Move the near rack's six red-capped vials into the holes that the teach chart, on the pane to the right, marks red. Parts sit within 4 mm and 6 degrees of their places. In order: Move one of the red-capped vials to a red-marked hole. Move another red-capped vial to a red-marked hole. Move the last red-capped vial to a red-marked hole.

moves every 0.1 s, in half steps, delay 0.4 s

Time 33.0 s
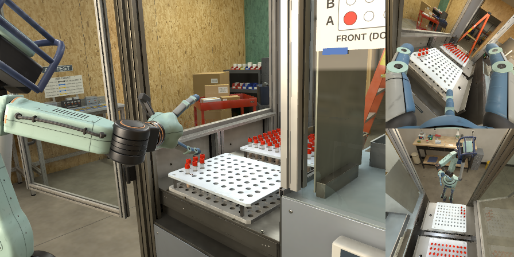C513 R489546465537508592593501463142t500418647i571541647m429541647e380526410

hold
R500500502496500497500
R499500504493498495500
R497498504486494489500
R497498506479492484500
R499498508473492481500
R499496508472490478500
R499496504472490478500
R500496500472492478500
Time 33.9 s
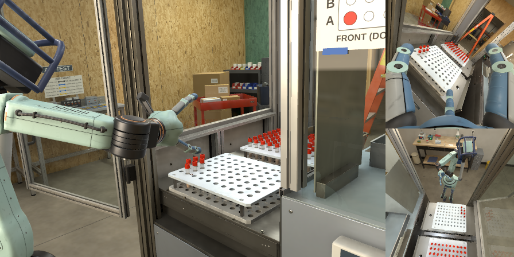C513 R488546466535513593594492466142t500418647i571541647m429541647e380525410

R500496498472492478500
R501494496472490476500
R503494494472490476500
R505492493474492479500
R508490491472492478500
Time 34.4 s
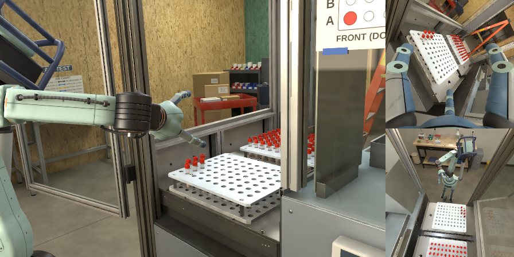C513 R488546467532531589591465479142t500418647i571541647m429541647e381525409

R508490489472492476500
R508490487472492476500
R509488485472494476500
R509486483472494476500
R509484483474494479500
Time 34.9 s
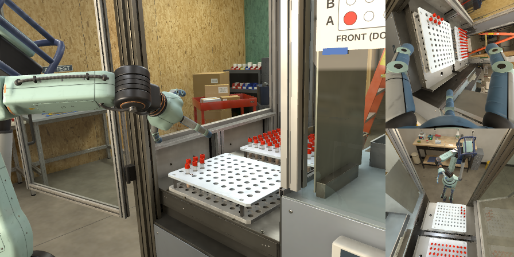C513 R489544465533547582582443499142t500418647i571541647m429541647e382525407

R512482482472494478500
R512480478472494476500
R513480476472494476500
R513476474472494478500
R515474474472494478500
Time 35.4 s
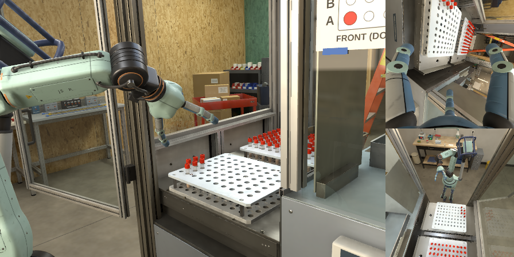C513 R492541460540560570567429522142t500418647i571541647m429541647e383524406

R515472472470496476500
R513470472470496476500
R514468470470496478500
R514466468470498478500
R515462466472500478500
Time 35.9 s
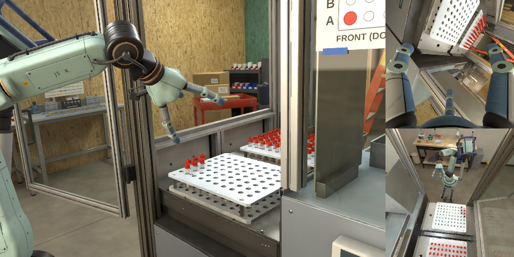C513 R496535453550567555549426545142t500418647i571541647m429541647e385524405

R513458464471500480500
R513456462469500480500
R511454461468500478500
R510452459468502478500
R508450457469504480500
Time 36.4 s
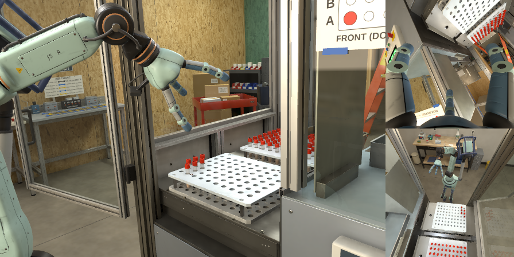C513 R500525444563568537533433567142t500418647i571541647m429541647e386524404

R506448456469504482500
R505444454467504482500
R503442454467506480500
R501440451469508480500
R497440451471510482500
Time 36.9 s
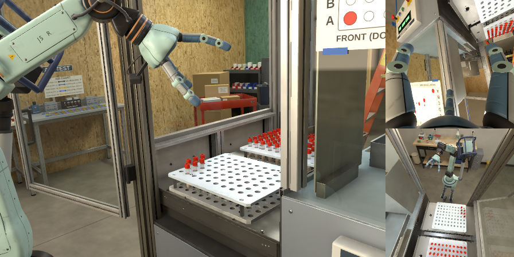C513 R503512432576563516522451584142t500418647i571541647m429541647e388523403

R498450459474508487500
R497464471481506490500
R497478481489504494500
R499492494496502497500
hold
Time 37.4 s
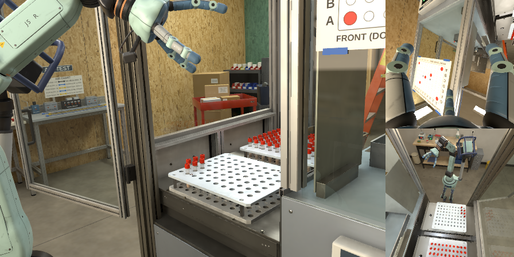C513 R503495418586551495521474594142t500418647i571541647m429541647e390523402

hold
R500500500
B504501502
B514504507
B527508513
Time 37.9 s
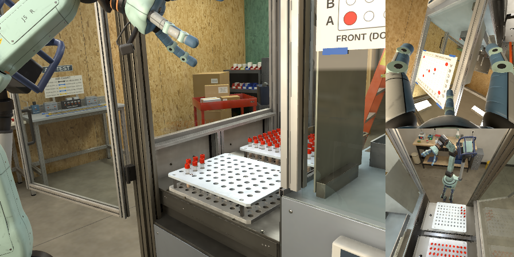C513 R503492415587548490522480595142t500418647i571541647m429541647e391523401

B539513518
B549516522
B554517525
R500500500 B558518528
B556518527
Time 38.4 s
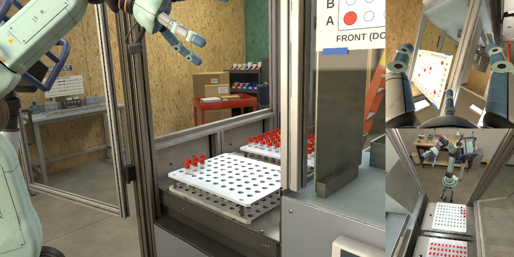C513 R508491423588548492520480596142t500418647i571541647m429541647e394523405

B551517525
B543514520
B533510516
B520506510
B507503504
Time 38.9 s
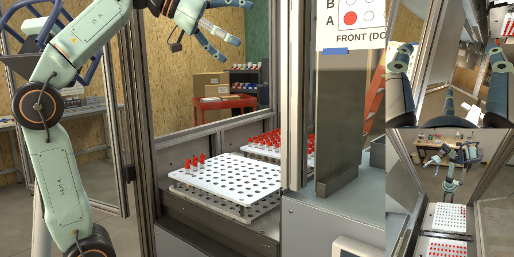C513 R526492458588548501510480597142t500418647i571541647m429541647e414523428

hold
hold
hold
hold
hold
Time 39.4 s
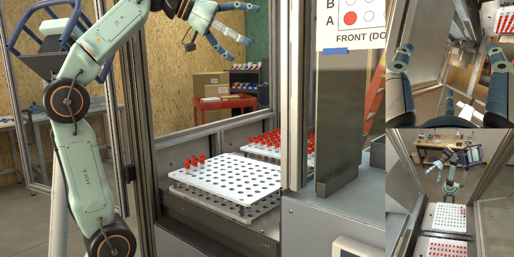C513 R532492473588548504506480598142t500418647i571541647m429541647e423523440

hold
R499508508498494502500t500507500i494497500m506497500
R496520520496488501500t500512500i490494500m510494500
R493538535491480502500t500511500i490494500m510494500
R491552547487474506500t500509499i491495499m509495499
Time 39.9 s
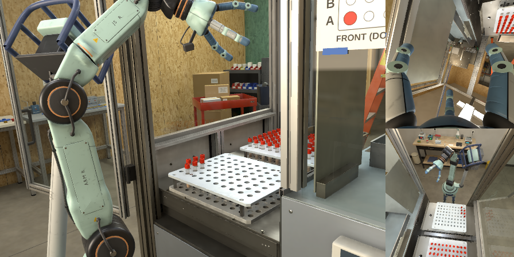C513 R531492472588548504506480598142t500418647i571541647m429541647e422523440

R490562555485468505500t500506500i491495500m509495500
R489566559485466505500t500505500i490495500m510495500
R487566559485468505500t500505500i490494500m510494500
R485568560485466505500t500507500i490494500m510494500
R482572562485466505500t500508500i490494500m510494500
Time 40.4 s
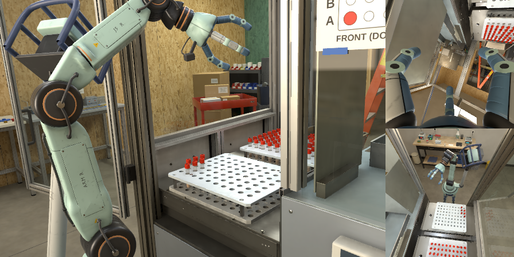C513 R530501481585551515490488599119t500432647i558533647m442533647e421523435

R480572561485468505500t500508500i490494500m510494500
R478572561485466505500t500508500i490494500m510494500
R478574561485466505500t500508500i490494500m510494500
R474574560485468503500t500509500i489494500m511494500
R470574561485466503500t500511500i489494500m511494500
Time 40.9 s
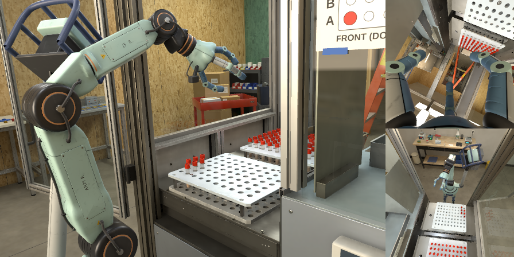C513 R526520498575558532460501592090t500442647i544525647m456525647e421524428

R468574559483466503500t500512500i489494500m511494500
R466576559484466501500t500512500i490494500m510494500
R463576556486466501500t500512500i495497500m505497500
R461576554486466501500t500513500i496498500m504498500
R459576553486466501500t500504500i498499499m502499499
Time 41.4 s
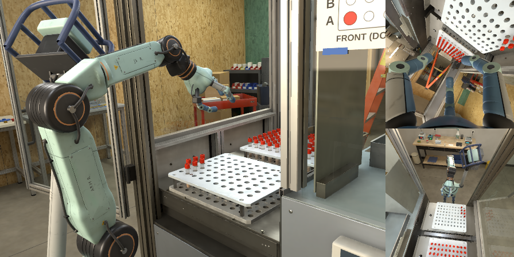C513 R519541515561566544434512574057t500456647i528517647m472517647e426524424

R455578553484466501500t500506497i489493495m511493495
R452578548484466501500t500505500i499499500m501499500
R451576546486468501500t500509497i491495496m509495496
R447576543486466499500t500516494i484491491m516491491
R446576541486466499500t500500501i504502502m496503502
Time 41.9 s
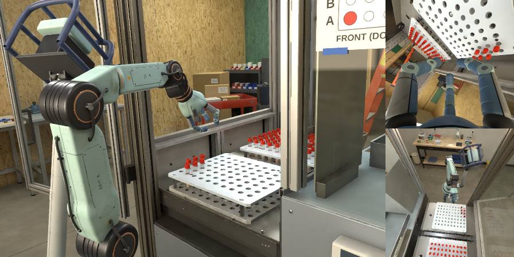C513 R508562531546573550414522547035t500471647i520512647m480512647e433523425

R444574536488468500500i509505504m491505504
R447572533488468500500
R459554525490476500500
R473534515494484501500
R487514506
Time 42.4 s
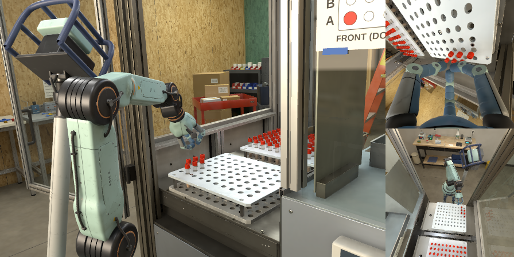C513 R493583543531580551405527515012t500482644i511506643m489506643e441522430

hold
hold
hold
R502512498498500502500
R504526499
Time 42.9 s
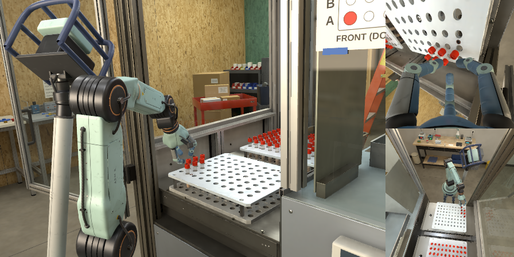C513 R485594547523584550404527498030t500477647i520511646m480511646e445522436

R506540503
R507544507
R506538509
R504528509t500505500i496498500m504498500
R501516504
R500506502t500505500i496498500m504498500
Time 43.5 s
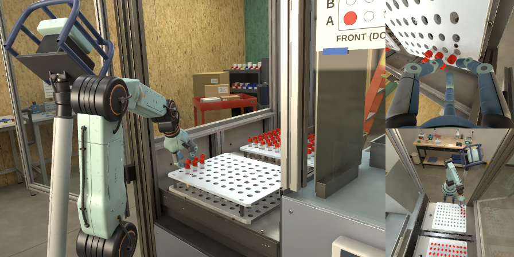C513 R486599547522584549404526497030t500477647i520511646m480511646e446522438

R500502500498500502500t500505500i496498500m504498500
Rt500504500i496498500m504498500
R500500500500500500500t500503498i496498498m504497498
R500500500t500508496i491495495m510493494
Rt500511494i487493492m514491491
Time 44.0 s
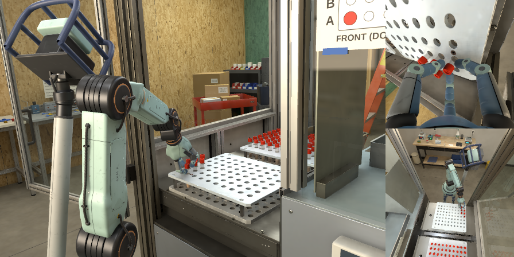C513 R487606549522584549404527497022t500481647i517510646m483510646e447522442

Ri488493493m513492492
R500496500m512493493
R500486500498500502500i489494494
R500468500496500501500m511492494
R502444502493500503500
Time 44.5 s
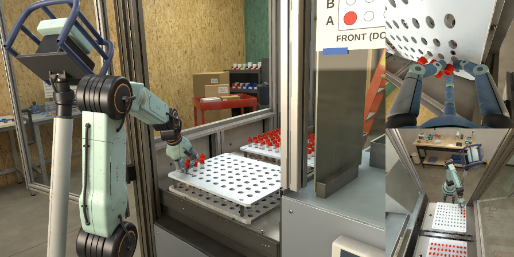C513 R487606549521585549403526497016t500484646i513508645m486508646e447522442

R502422502491500504500
R504412501
R512414500498502500500t500511494i487493492m513491492
R537432499500508500500t500513493i485492491m515490490
R565460498500514500500t500514493i483491490m517488489
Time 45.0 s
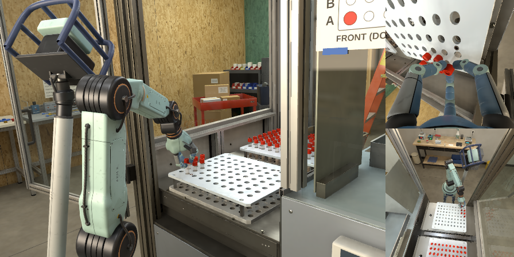C513 R487599549520586546403525497016t500484646i513508645m486509645e447522441

R584492498500518500500
R586520498500518500500t500512494i485492491m515490491
R578536496498516498500t500514493i484491490m517489490
R565540498498514498500
R539538499
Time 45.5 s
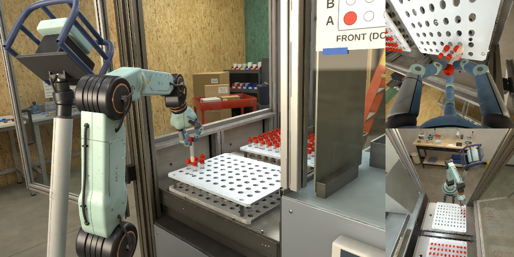C513 R495579549522588543403523501015t500485645i513508645m486508645e447522443

R514530499500504498500
R502516498t500511495i486492493m514490492
Rt500509496i489494495m511491494
hold
Ri489494494
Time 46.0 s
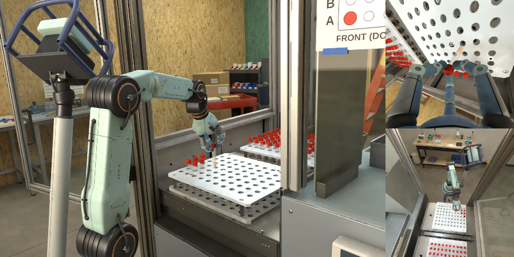C513 R514587548527588539404523513015t500485645i513508645m486509645e450523451

R500502500
R500506502502500500500
R502512502
R502520502
R500528500
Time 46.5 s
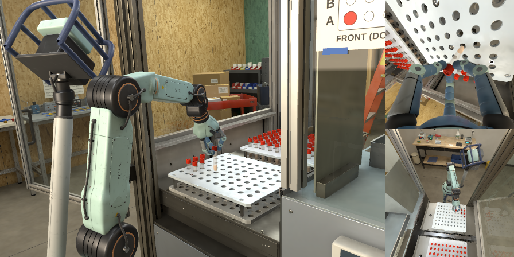C513 R514589548528588539404524514016t500484646i513508646m486508646e450523451

R500544500
R500556500
R500550500
R500536500
R498522500
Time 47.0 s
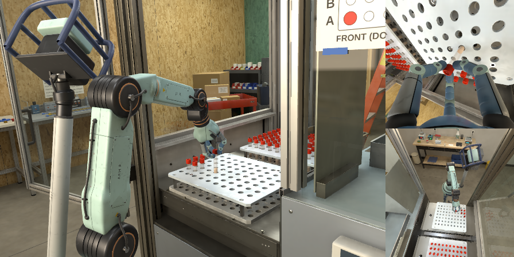C513 R514594548528588540404524515016t500484646i513508645m486508646e450523452

R498512500t500507497i493496496m508494496
R500506500t500502499i498499499m503498499
Rt500499500i501501500m499501500
Rt500497500i503502500m497502500
Rt500495500i505503500m495503500
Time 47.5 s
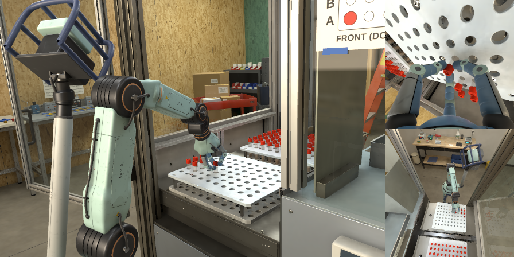C513 R514605548528588540404524515016t500484646i513508645m486508646e452524454

Rt500492500i508504500m493504500
Rm495503500
Ri504502501
R498492498
R495478495
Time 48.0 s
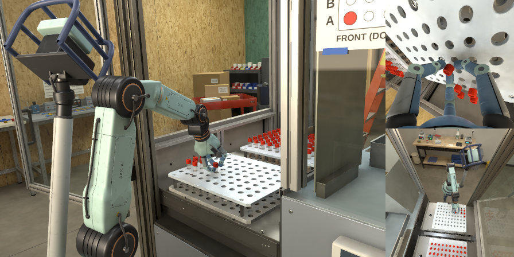C513 R514606548528588540404524515022t500481646i516509646m483510646e452524455

R476466499502496498500
R452464507504490499500t500502500i498499500m501499500
R433472522504484499500t500502499i496498498m503498499
R422486536505480497500t500500501i499499500m500500501
R421494542505480497500t500503499i495497498m504498499
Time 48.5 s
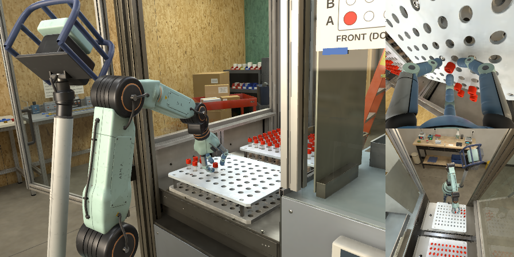C513 R514604548528588540404524515035t500474646i522513647m478513646e451523453

R423496542504480499500t500499501i501501501m499500501
R441502534504484501500t500504498i495497498m506497498
R465512522502490500500t500500501i502501501m499500501
R486512512502494500500i502501501
hold
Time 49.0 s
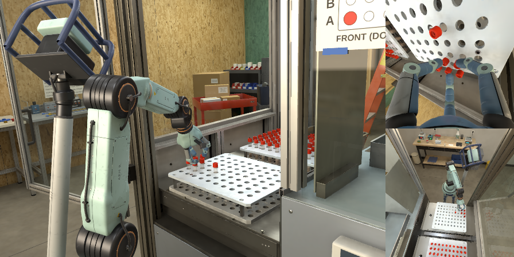C513 R496597555524585547404526502031t500476646i519511646m479512646e449522448

hold
hold
hold
R502506502
R503514505
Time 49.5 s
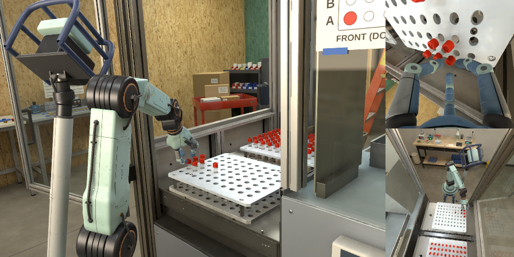C513 R487599561520584550404527494030t500477647i520511646m480511647e450523449

R506522509500502500500
R506528511
R504524509
R501516504t500506500i496498500m505498500
R500508500
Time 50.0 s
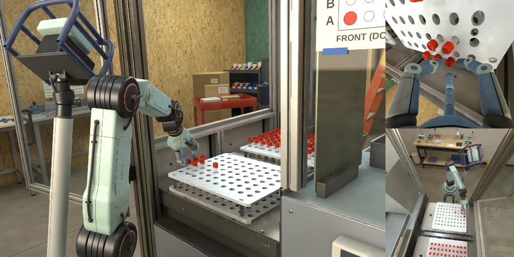C513 R487601561520584551404527494031t500477647i520512647m480511647e450523450

R500504500t500506500i496497500m505497500
Rt500505500i496497500m505497500
Rt500501500i496497500
Rt500505497i495497497m506496496
Rt500509495i490495494m511493493
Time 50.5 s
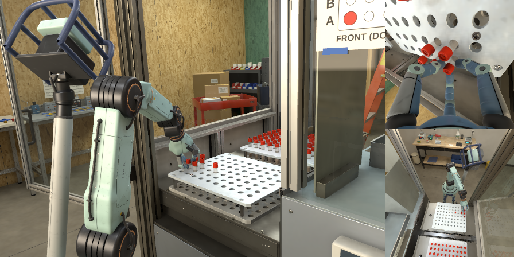C513 R488606563520584550404527495023t500482647i517510647m483510647e451523453

R500498500t500511495i490495494m512493493
R500488500498500500500t500511495i488494494m513492493
R500474500496500501500i488494494m513492493
R502452502493500503500
R502430502491500504500i488494493m512491493
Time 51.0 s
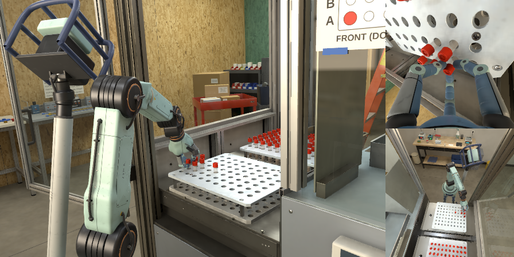C513 R488606563520584550404527495016t500484646i514508646m486508646e451523453

R498420500
R491424492t500511495i487493493m513490492
R474460477500496500500t500510495i488494494m512491493
R460500464500494500500
R467520469
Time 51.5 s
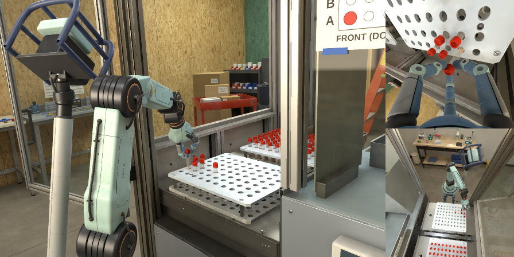C513 R488593563518587546403524493016t500485646i514508646m486509646e451523453

R483522484500496500500t500511495i487493493m513490492
R495514495t500510495i488494494m512491493
hold
hold
R502506500
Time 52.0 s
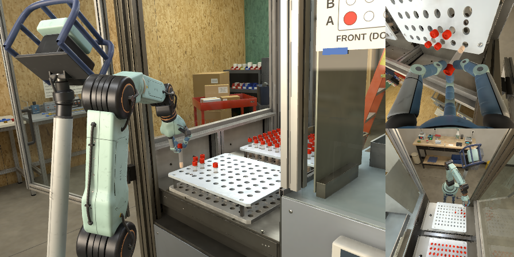C513 R481588557517587546403524490016t500485646i514508646m486509646e449522445

R502512502502500500500
R502518502
R500526500
R500542500
R500554500
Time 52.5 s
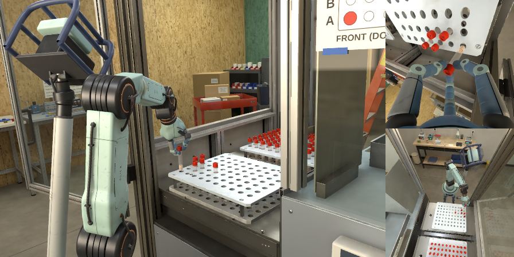C513 R481590556517587547404524490016t500485646i514508646m486508646e449522444

R500552500
R500538500
R500524498
R500512498t500508497i491495496m509493495
R500506500t500503499i497498499m503497499
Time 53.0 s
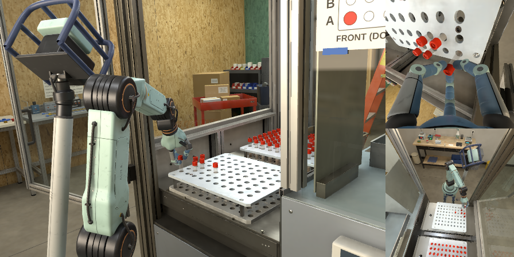C513 R481601557517587547404524490016t500485646i514508646m486508646e449522446

Rt500499500i501501500m499500500
R500502500t500497500i503502500m497502500
Rt500495500i504503500m496502500
Rt500491500i507505500m493504500
Rt500493500i505503500
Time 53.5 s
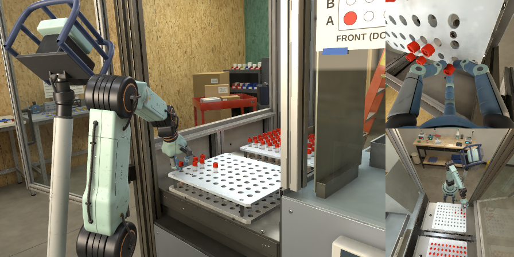C513 R481606556517587547404524490017t500484647i515508646m486509646e450523448

Rt500496500m496502500
R498498500i502501501
R499490496
R501478492
R512464488502504500500
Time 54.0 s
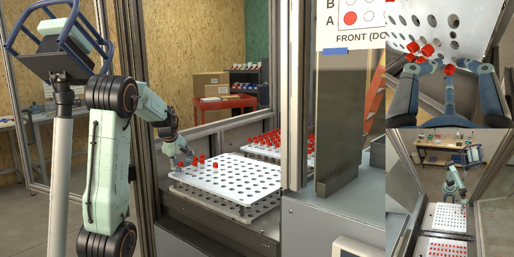C513 R481606556517587547404524490034t500475647i521512646m479513646e450523448

R527458485504508499500t500501500i498499500m501499500
R547470487505512497500t500506498i493496497m507496497
R556488492505514497500t500501499i498499499m501499499
R543504500503510496500t500507498i491495497m508495497
R522510504t500498501i502501501m498501501
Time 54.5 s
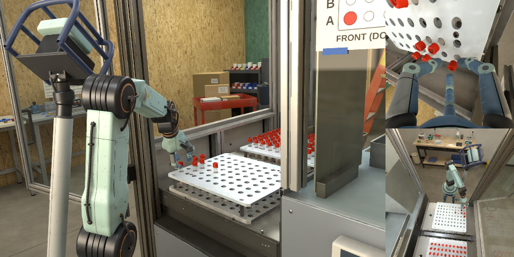C513 R483600554518586548403524492035t500475647i522513647m478513646e449522445

R507508503
R502504500m496502502
hold
hold
R502506502502500500500
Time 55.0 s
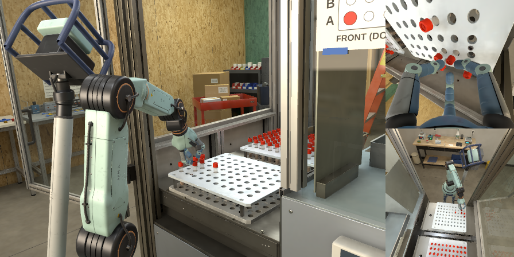C513 R493599553523584548404527500024t500479646i517510645m483510645e448522445

R503512505
R504522509
R504528511500502500500
R502524509
R501516504t500504500i497498500m504498500
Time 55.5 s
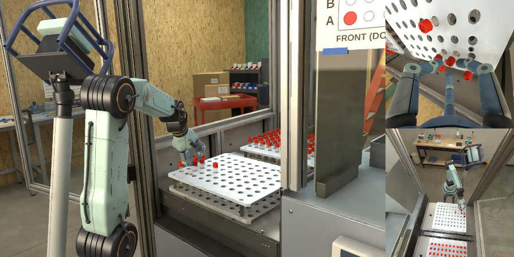C513 R493600554523584549404527500031t500476646i520511646m480511646e448522446

hold
R502504500t500505500i497498500m504498500
Rt500504500i496498500m504498500
Rt500504500m504498500
Rt500504500i496498500m504498500
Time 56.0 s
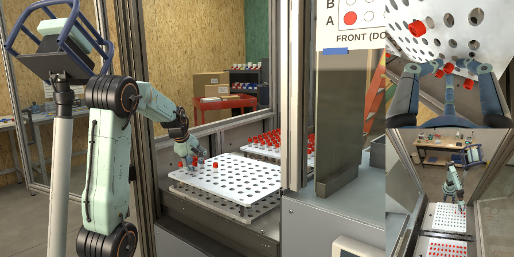C513 R494605556524584549404527501028t500478646i519511646m481511646e450523449

Rt500502499i498499499m503498498
R500498500t500507497i492495496m509494495
R500484500498500502500t500511494i487492492m515491491
R500462502495500503500m514492493
R500434502493500503500i488493493m513492493
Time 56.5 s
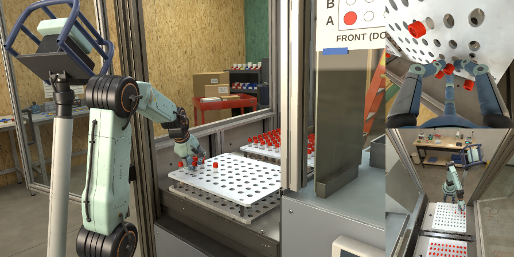C513 R494606556524584549404527501019t500483647i515509647m485509647e450523450

R502410500491500502500
R511400496i487493493m513491492
R524404492t500511494i485492491m515490490
R552428481500510502500t500513493i484491490m517489489
R579456472500520502500t500514493i483490490m518489489
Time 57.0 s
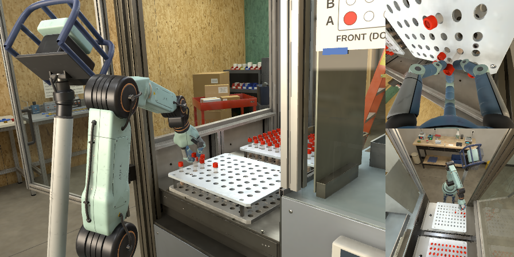C513 R494595556522586546403525500016t500484646i514508645m486509646e449523449

R594482467500524500500
R598496464500524498500
R598506464498524498500
R594518465498524498500
R577542472500518498500
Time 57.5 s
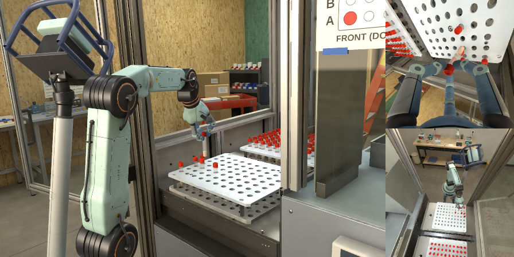C513 R507575551525587542403523509015t500484645i513508645m486508645e449522449

R553562479500510498500
R527558489
R509546496
R502524498500502500500t500511495i486492492m515490492
R500506500t500509496i489494494m512492493
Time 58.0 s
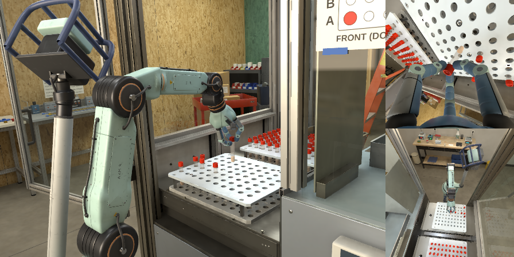C513 R531582542532587537407523527015t500484645i513508645m486508645e452524454

hold
hold
R500506500
R502512500
R502518500498500498500
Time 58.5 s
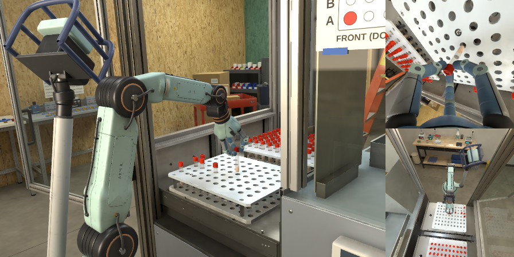C513 R534589541533587536407523529016t500484646i513508645m486508646e453524456

R500526500
R500542500500500500500
R500556500
R500552498
R500538498
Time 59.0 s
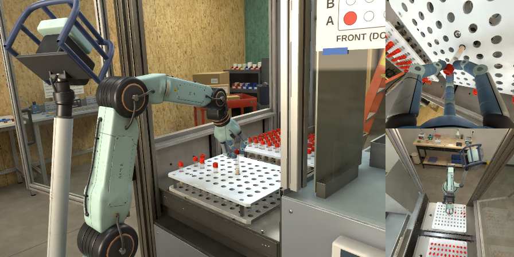C513 R534593541534587536407525528016t500484646i513508645m486508646e454524456

R500524500
R498512500t500507497i492495496m509493495
R500506500t500502499i497498499m503498499
R500502500t500499500i501501500m499501500
Rt500497500i503502500m498502500
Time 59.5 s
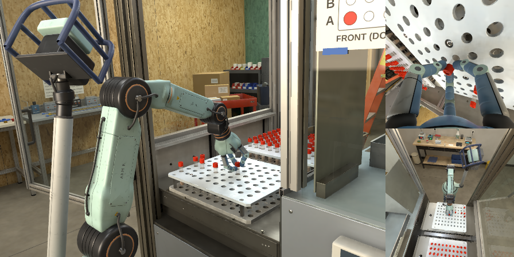C513 R534605541534587536407524528016t500484646i513508645m486508646e455525458

Rt500495500i504503500m496502500
Rt500492500i507504500m494504500
Rt500494500
Rm496502500
R498494498i502501501
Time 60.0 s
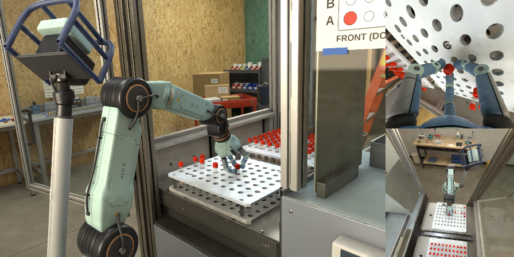C513 R534606541534587536407524528021t500481646i515509646m484509646e456525458

R495482495t500500501
R484466497500498500500
R467450502500494500500
R450454517502488498500t500502499i497498499m503499499
R436478537504482499500t500508497i490494496m509495497
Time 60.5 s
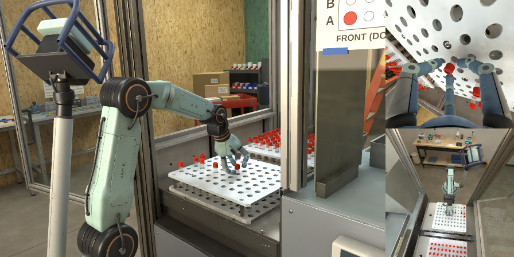C513 R533605540534587536407524528035t500475646i522513646m478513646e455525458

R427498551504476499500t500503499i497498499m503499499
R426504557502474498500t500507498i492495497m507496497
R426504555502476498500t500497502i505502502m496502502
R424504557504476501500
R426504555504476501500
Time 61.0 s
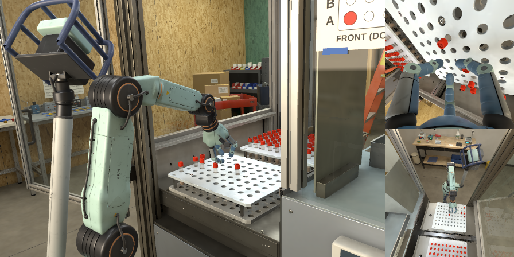C513 R521596546531586541405525519025t500479645i517510645m482510645e451523453

R431504552504478499500m498501501
R445508543504482499500t500499500
R468514529504488501500
R487512516
R497506506
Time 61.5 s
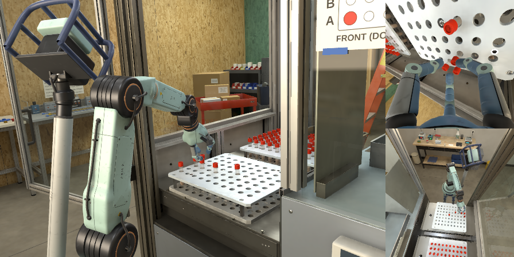C513 R501597561522584549404527498030t500477647i520511646m480511646e451523454

R500502500500498500500
hold
hold
R501506504
R501512506
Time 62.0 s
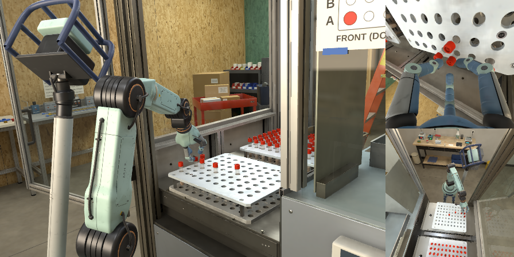C513 R494599567519583552404527491031t500477647i520511646m480512646e452524456

R502522509
R504528509
R502524509
R501516504t500505500i496498500m504498500
R500508502500498500500
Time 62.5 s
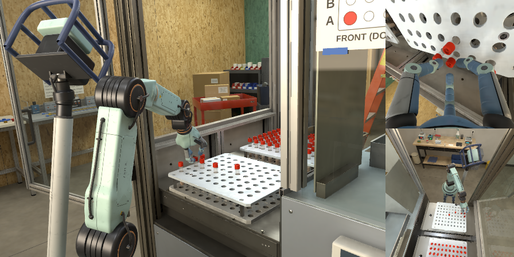C513 R495601568518583552404527491031t500477647i520511646m480512646e453524457

Rt500505500i496498500m504498500
Rt500505500i496498500m504497500
Rt500504500i496498500m504498500
R500500500t500501500i498499500m502499500
Rt500505497i494497497m507496496
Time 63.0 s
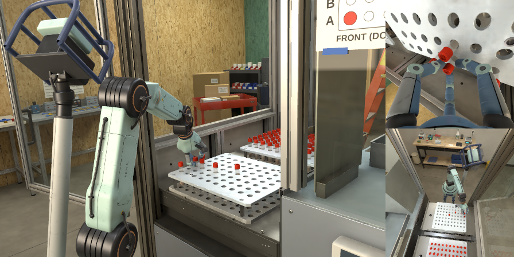C513 R495606569518584552404527490024t500481647i518510646m483510647e454525460

R502498500t500510495i489494494m512492493
R500486500498500502500t500512494i487493492m514491491
R500468502496500501500i488493493m513492493
R500438502491500502500t500510495
R502414502491500502500m512492493
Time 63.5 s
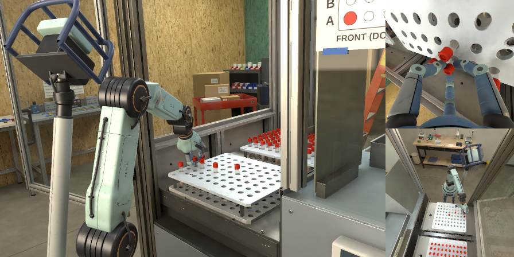C513 R495606569518584552404527490018t500484647i514508646m485509647e454525460

R504404503493500503500t500511495i488493493m513491492
R509402508498502502500t500512494i486492492m515490491
R526418523500504500500t500514493i484491490m517489489
R545436541500506500500i483491490m518488489
R560476558500510500500m517488489
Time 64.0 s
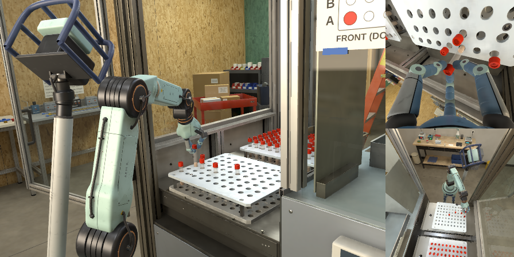C513 R495590570516587547404525488016t500485646i514507645m486509646e454525460

R569510566500512500500
R571530566500512498500
R570540562502512498500
R566546559502512498500
R555550551502510498500
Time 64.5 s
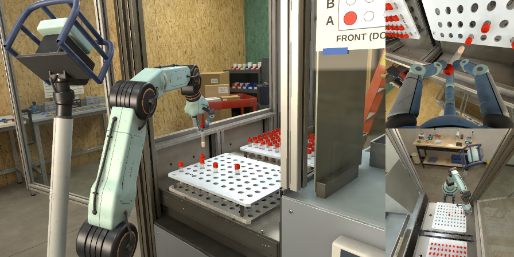C513 R506574579518587545403524494015t500485646i513507645m486508645e458528470

R535546531
R514534513
R504520501t500512493i487492492m514490491
R500508500t500510495i490494494m511491493
hold
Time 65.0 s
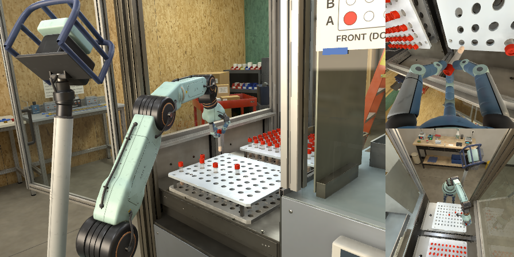C513 R523586595523587543403524503015t500485646i513507645m486508645e469542490

hold
R502504502
R502512502
R502520502
R500526500
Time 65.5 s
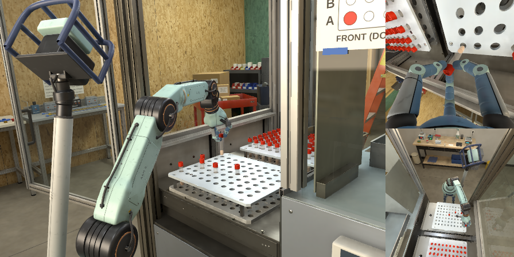C513 R524590595523587544403524504016t500485646i513508645m486508646e469543491

R500542500
R500554500
R500550500
R500538498
R500524498
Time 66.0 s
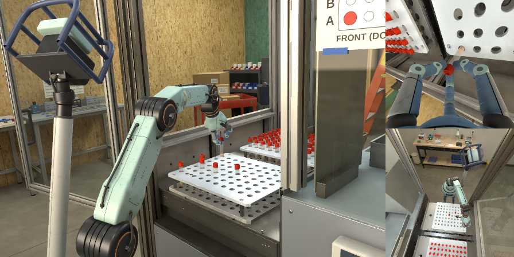C513 R524595596523587544403524504016t500485646i513508645m486508646e470543491

R500512500t500508497i492495496m509493495
R500506500t500503499i497498499m503498499
Rt500499500i501501500m499501500
Rt500497500i503502500m497502500
Rt500495500i504503500m496502500
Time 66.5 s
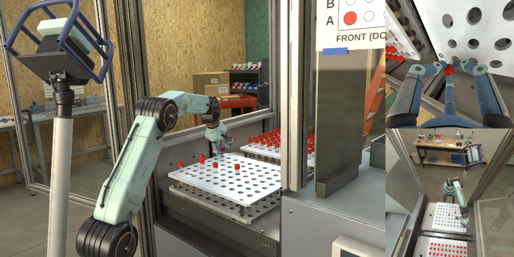C513 R524605596523587544403524504016t500485646i513508645m486508646e470543491

Rt500492500i507504500m494504500
Ri506503501m495503501
hold
R498498500i502501501
R497484495
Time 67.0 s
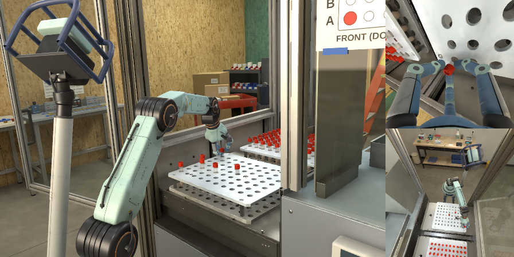C513 R524606596523587544403524504024t500480646i516510645m482510646e470543492

R490470486
R470460466502502500500
R448460450502506498500i499500500m501499500
R433468436505506497500t500505498i493496497m507496497
R425480433505506497500t500500501i499500500m501499500
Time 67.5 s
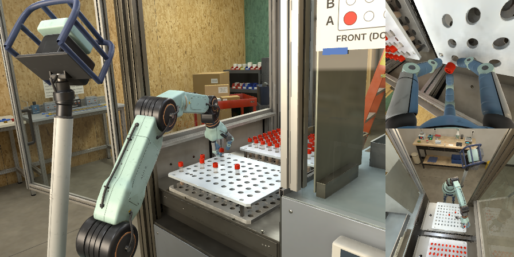C513 R524604595524587544403524504034t500475646i522512647m478513647e470543491

R425490433505508497500t500506498i492496497m508496497
R434498443504508499500t500499501i501501501m499501501
R460514466i502501501m498501501
R485524491
R499520504498500500500
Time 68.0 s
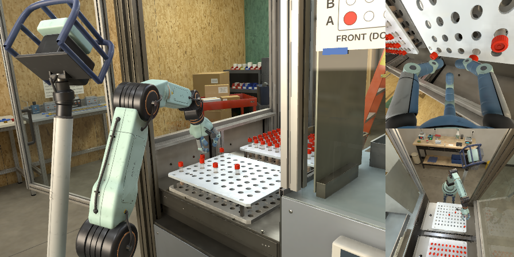C513 R508595580528584546404527510028t500476646i518511645m482511646e459530474

hold
hold
hold
R504512503
R505524507
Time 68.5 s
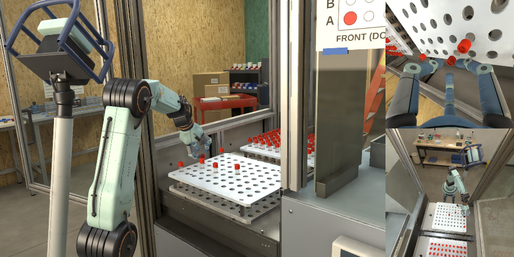C513 R501599574531583546405528513030t500476646i519511646m480511646e455526465

R504528509
R505526507t500505500i496498500m504498500
R503518505
Ri496498500m504498500
Rt500505500i496497500m504497500
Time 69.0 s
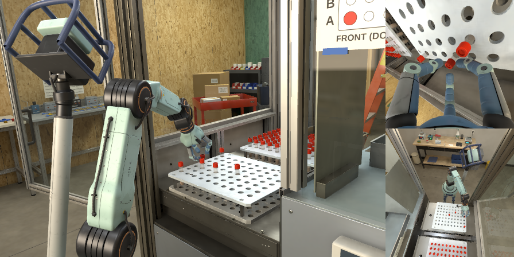C513 R501602575530583546405527513030t500476646i520512646m480511647e456527466

R500500500i496497500m504497500
Rt500502499i497498498m504498498
Rt500508496i490494494m511494494
R500498500t500514492i484491489m518490488
R500486500498500502500t500515492i482490489m519489488
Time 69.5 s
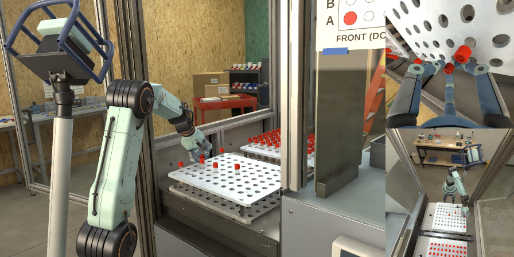C513 R502605576530583546405527513020t500482647i515509647m484509647e456527468

R502466500495500503500
R502438500493500505500
R502414500493500505500m517488489
R507402497495500503500
R516408491498502502500
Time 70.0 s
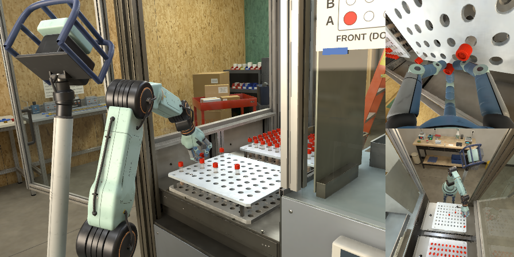C513 R502603576530584545405527513016t500484645i513508645m487509646e456527468

R541432475500506500500
R569466460500512500500
R582492452500514500500
R585510451498514498500
R583518449498512498500
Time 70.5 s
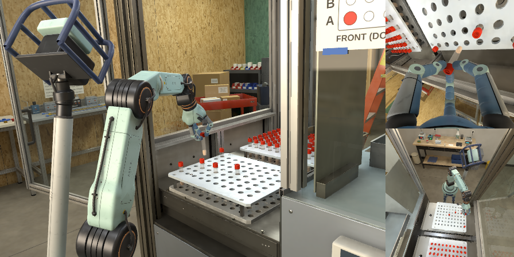C513 R505580574527587542404524513015t500484645i513507645m486508646e456527467

R583520447500512500500
R585520449500514500500
R585520449498514498500
R585518449498514498500
R585518449500514498500
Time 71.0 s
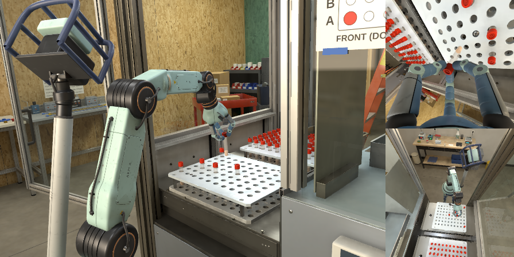C513 R527580560532587538406524524015t500484645i513507645m486508646e458527465

R583518451500512498500i484491491m517488489
R574518453498512500500
R553518465498510500500
R530518483
R512510492500502498500
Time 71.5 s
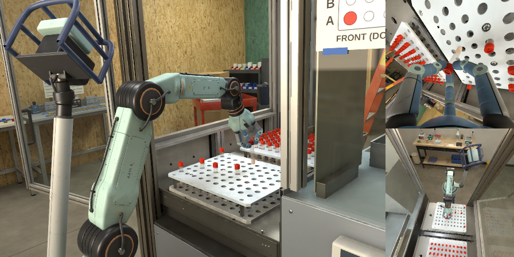C513 R550585546537587534410524535015t500484645i513507645m486508646e463528465

R502504498
hold
hold
R502498500495500505500
R502498500492500513500
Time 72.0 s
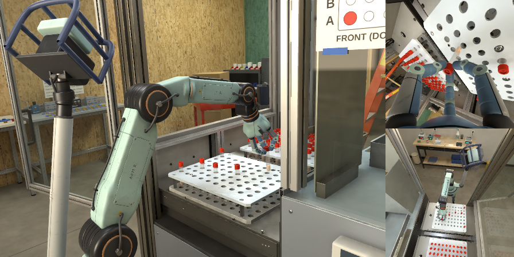C513 R561589539539587532412525540015t500484645i512507645m486508646e468530467

R502500500492500513500
R502500500494500509500
R500504500
R500508500
R500516500
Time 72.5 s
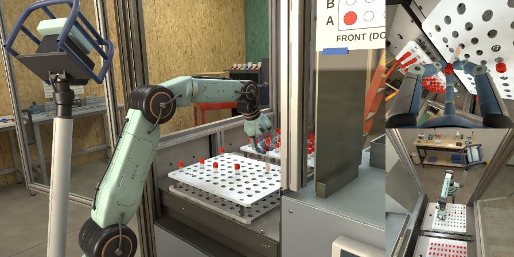C513 R561589540534590528411522539015t500484645i512507645m486508646e470532468

R500526500
R500542500
R500554500
R500550500
R500540500
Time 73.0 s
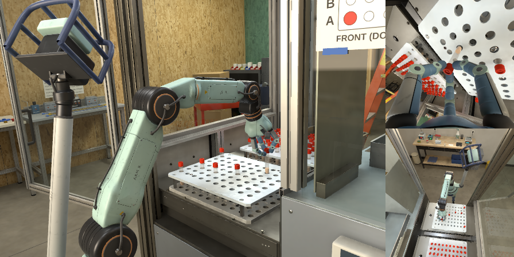C513 R561592539531591526410520539015t500484645i512507645m486508646e473533470

R498524500m517487489
R500512500t500511495i488493493m513490492
R500506500t500504499i496498498m505497498
Rt500499500i501500500m499501500
Rt500497500i503502500m498502500
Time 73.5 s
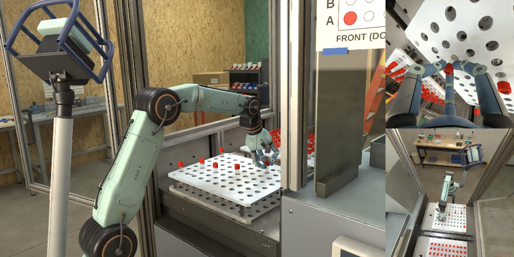C513 R561604540531591526410520539015t500484645i512507645m486508646e473534470

Rt500495500i504502500m496502500
Rt500492500i508504500m494504500
Rt500494501
Ri505503501
R498492498i502501501
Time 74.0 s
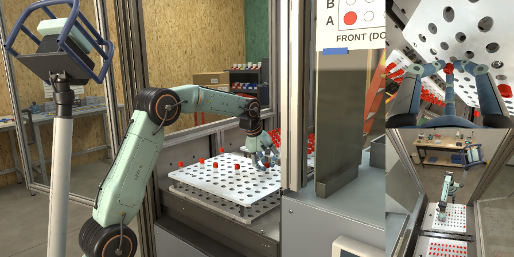C513 R561605540531591526410520539020t500481646i515509646m484509646e473534471

R493480495
R476468498500498500500
R450464507500492498500
R426468516503486496500t500503499i497498499m502499500
R412482524505484497500t500508497i491495496m508495497
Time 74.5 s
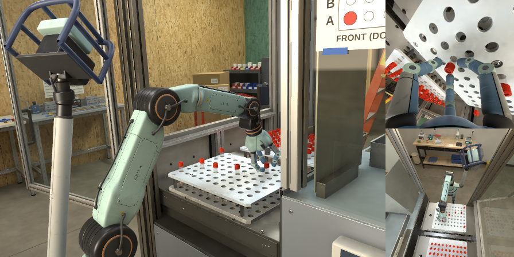C513 R561604539532591526410520539035t500474647i522513646m478513646e473534470

R407492529507482497500t500504499i496498499m503498499
R407494531507480497500t500508497i491495496m509494496
R405494531505480495500t500497502i504502502m497502502
R405494531505480495500m496502502
R404494533507480497500
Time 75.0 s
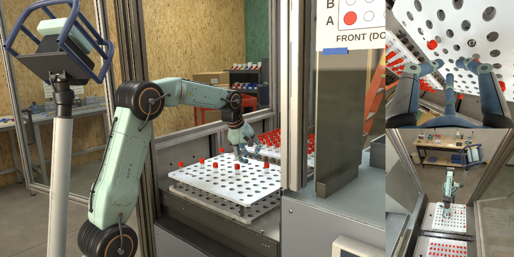C513 R543597543531589532407522530025t500479645i517510645m482511645e463528465

R407494531506482499500
R409498532507482497500t500499500
R411502532507480497500
R434512528504484499500
R468524520
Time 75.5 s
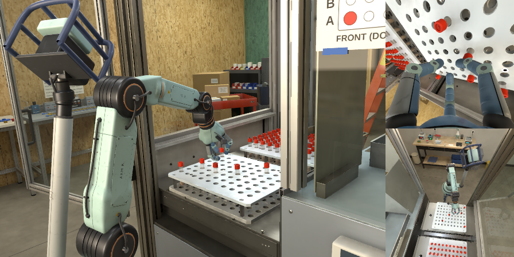C513 R517595552529586542404525514029t500477647i519511646m480511646e453524456

R492524513
R499512506
hold
hold
hold
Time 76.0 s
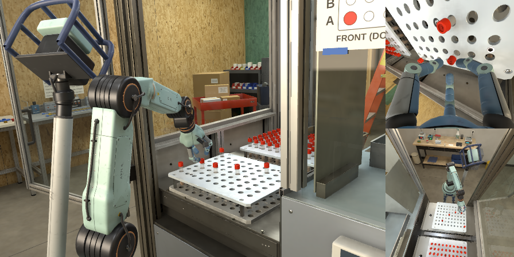C513 R500598559525584548404527504030t500477647i520511646m480512646e451523452

R502506502
R503512507500498500500
R504522509
R504528509
R505522507
R503514505t500505500i496498500m504498500
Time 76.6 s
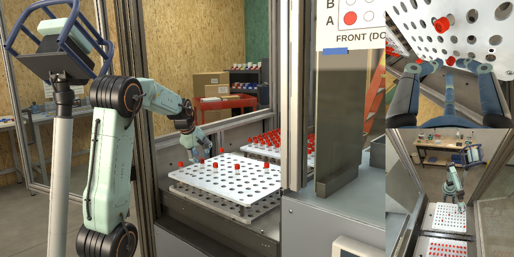C513 R500599560525584548404527504030t500477647i520511646m480512646e451523453

R500508502
R500504502t500505500
Rt500505500i496498500m504498500
Rt500504500i496498500m504498500
Rt500501500i498499500m500499500
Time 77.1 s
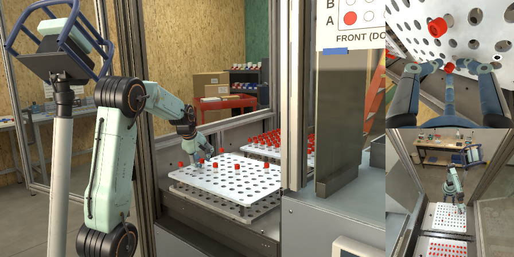C513 R501605562524584549404527503029t500478647i520511646m480511646e453524457

Rt500506497i494496497m507495496
R500498500t500512493i487492491m515491491
R500486500498500500500t500517491i481489488m520488488
R500466500496500501500t500515492i482490489
R500438500493500503500t500509495i489494494m512491493
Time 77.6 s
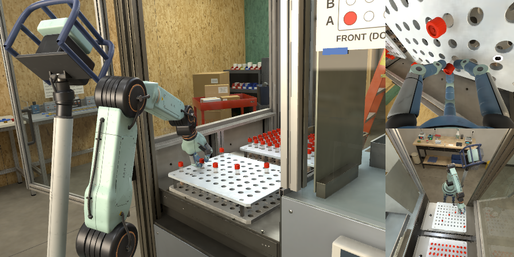C513 R501605562525584549404527503019t500483647i515509647m484510647e453524457

R502414500491500504500i489495494
R503404496t500510495i487494493m513491492
R506404489498502502500t500512494i486493492m515490491
R519422465500508500500t500514493i484492491m517489490
R532442441500516500500t500515493i483492490m517489489
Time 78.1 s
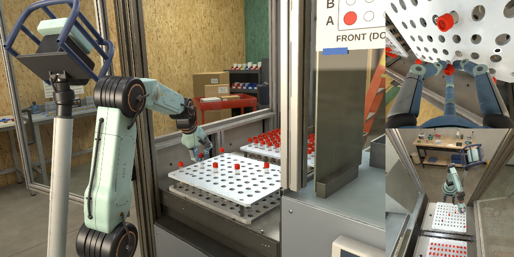C513 R501598562524585546403526502016t500485646i514507645m486509646e452524456

R541474422500520500500
R544504417500522500500
R545516413498524500500
R545520413498524500500
R545522411498522500500
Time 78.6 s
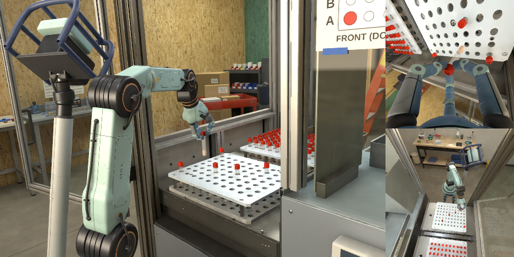C513 R505575555525587543403524507016t500485646i513507645m486509645e450523451

R545522411498522498500
R545522411498524498500
R545522413498524500500
R547522411498524500500
R547522413498522500500
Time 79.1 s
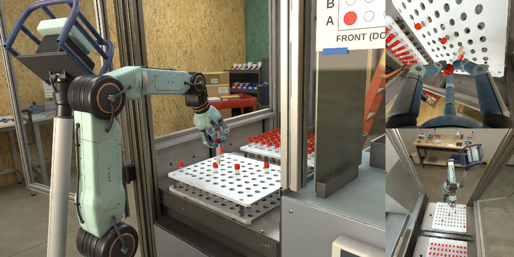C513 R518579531533587537407524527015t500485646i513507645m486509645e441522441

R545522413498522500500
R542522420498522500500i482493490m517487489
R529522442498516500500
R517520466498510500500
R507512485
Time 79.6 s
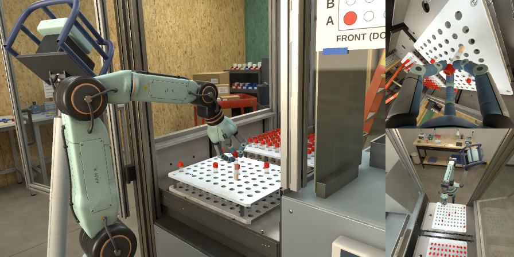C513 R530584506540587529415524546015t500485646i513507645m486509645e432522442

R503504496
hold
hold
R502502502499500496500
R502504502497500493500
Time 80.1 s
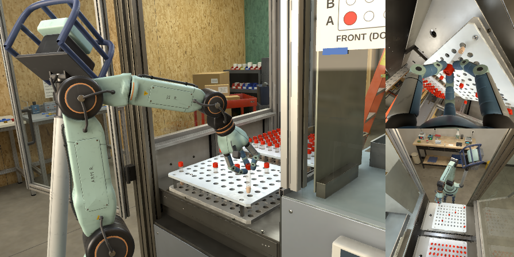C513 R537589493543587524421524556015t500485646i513508645m486508645e431522445

R500506500
R502510500
R502516500
R500526500
R498542500
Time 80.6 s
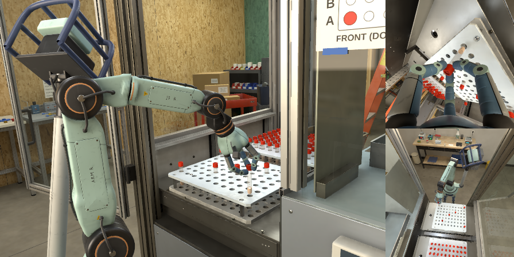C513 R537590493545586522422527556015t500485646i513508645m485508645e430522444

R500554500i484491490m517488489
R500550500
R500540500
R498524500
R500512500t500511494i487494493m513491492
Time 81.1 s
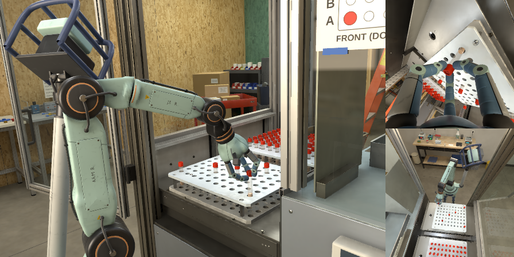C513 R537596493546586522422527556015t500485646i513508645m485508645e432522445

R500506500t500504498i495498498m505497498
R500504500t500499500i501501500m499500500
Rt500497500i503502500m498501500
Rt500495500i504502500m496502500
Rt500491500i507504500m493504500
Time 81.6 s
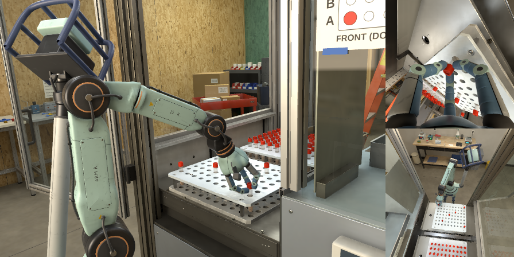C513 R537605493546586522422527556016t500485646i513507645m485508645e434522446

Ri506504501
Rt500496500m497502501
R500498500
R496490497
R491476494
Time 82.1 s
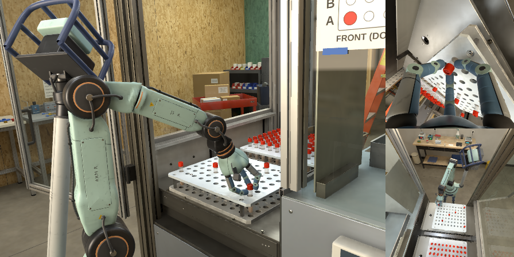C513 R537606493546586522422527556026t500479646i517510645m481511646e434522446

R485454493
R478436490
R472426485503500496500
R467422480505500495500
R465426479505500495500
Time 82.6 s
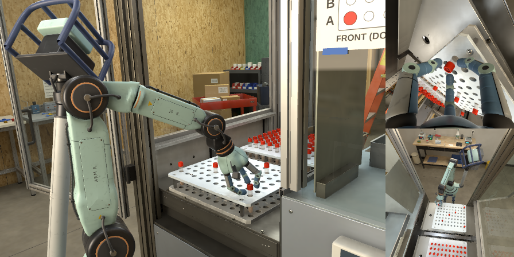C513 R536603493546586522422527556035t500475646i521513646m478513647e433522445

R469438480505500493500
R476454485505500495500
R485470491
R494486497500500498500
hold
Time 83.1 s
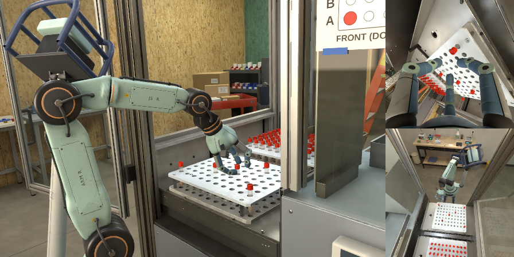C513 R528584488549584525423528557035t500475646i521513646m478513647e418523440

hold
hold
hold
hold
hold
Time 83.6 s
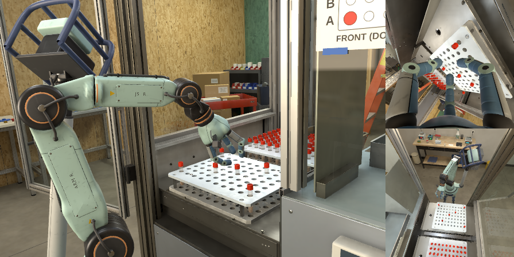C513 R525577486552581527424530557035t500475646i521513646m478513647e412525438

hold
hold
hold
hold
hold
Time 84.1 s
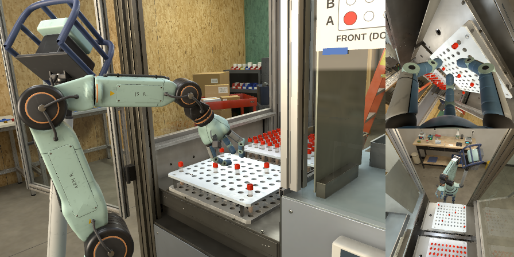C513 R525577486552581527424530557035t500475646i521513646m478513647e412525438

hold
hold
hold
hold
hold
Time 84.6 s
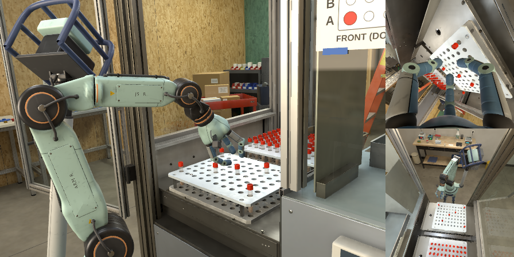C513 R525577486552581527424530557035t500475646i521513646m478513647e412525438

done
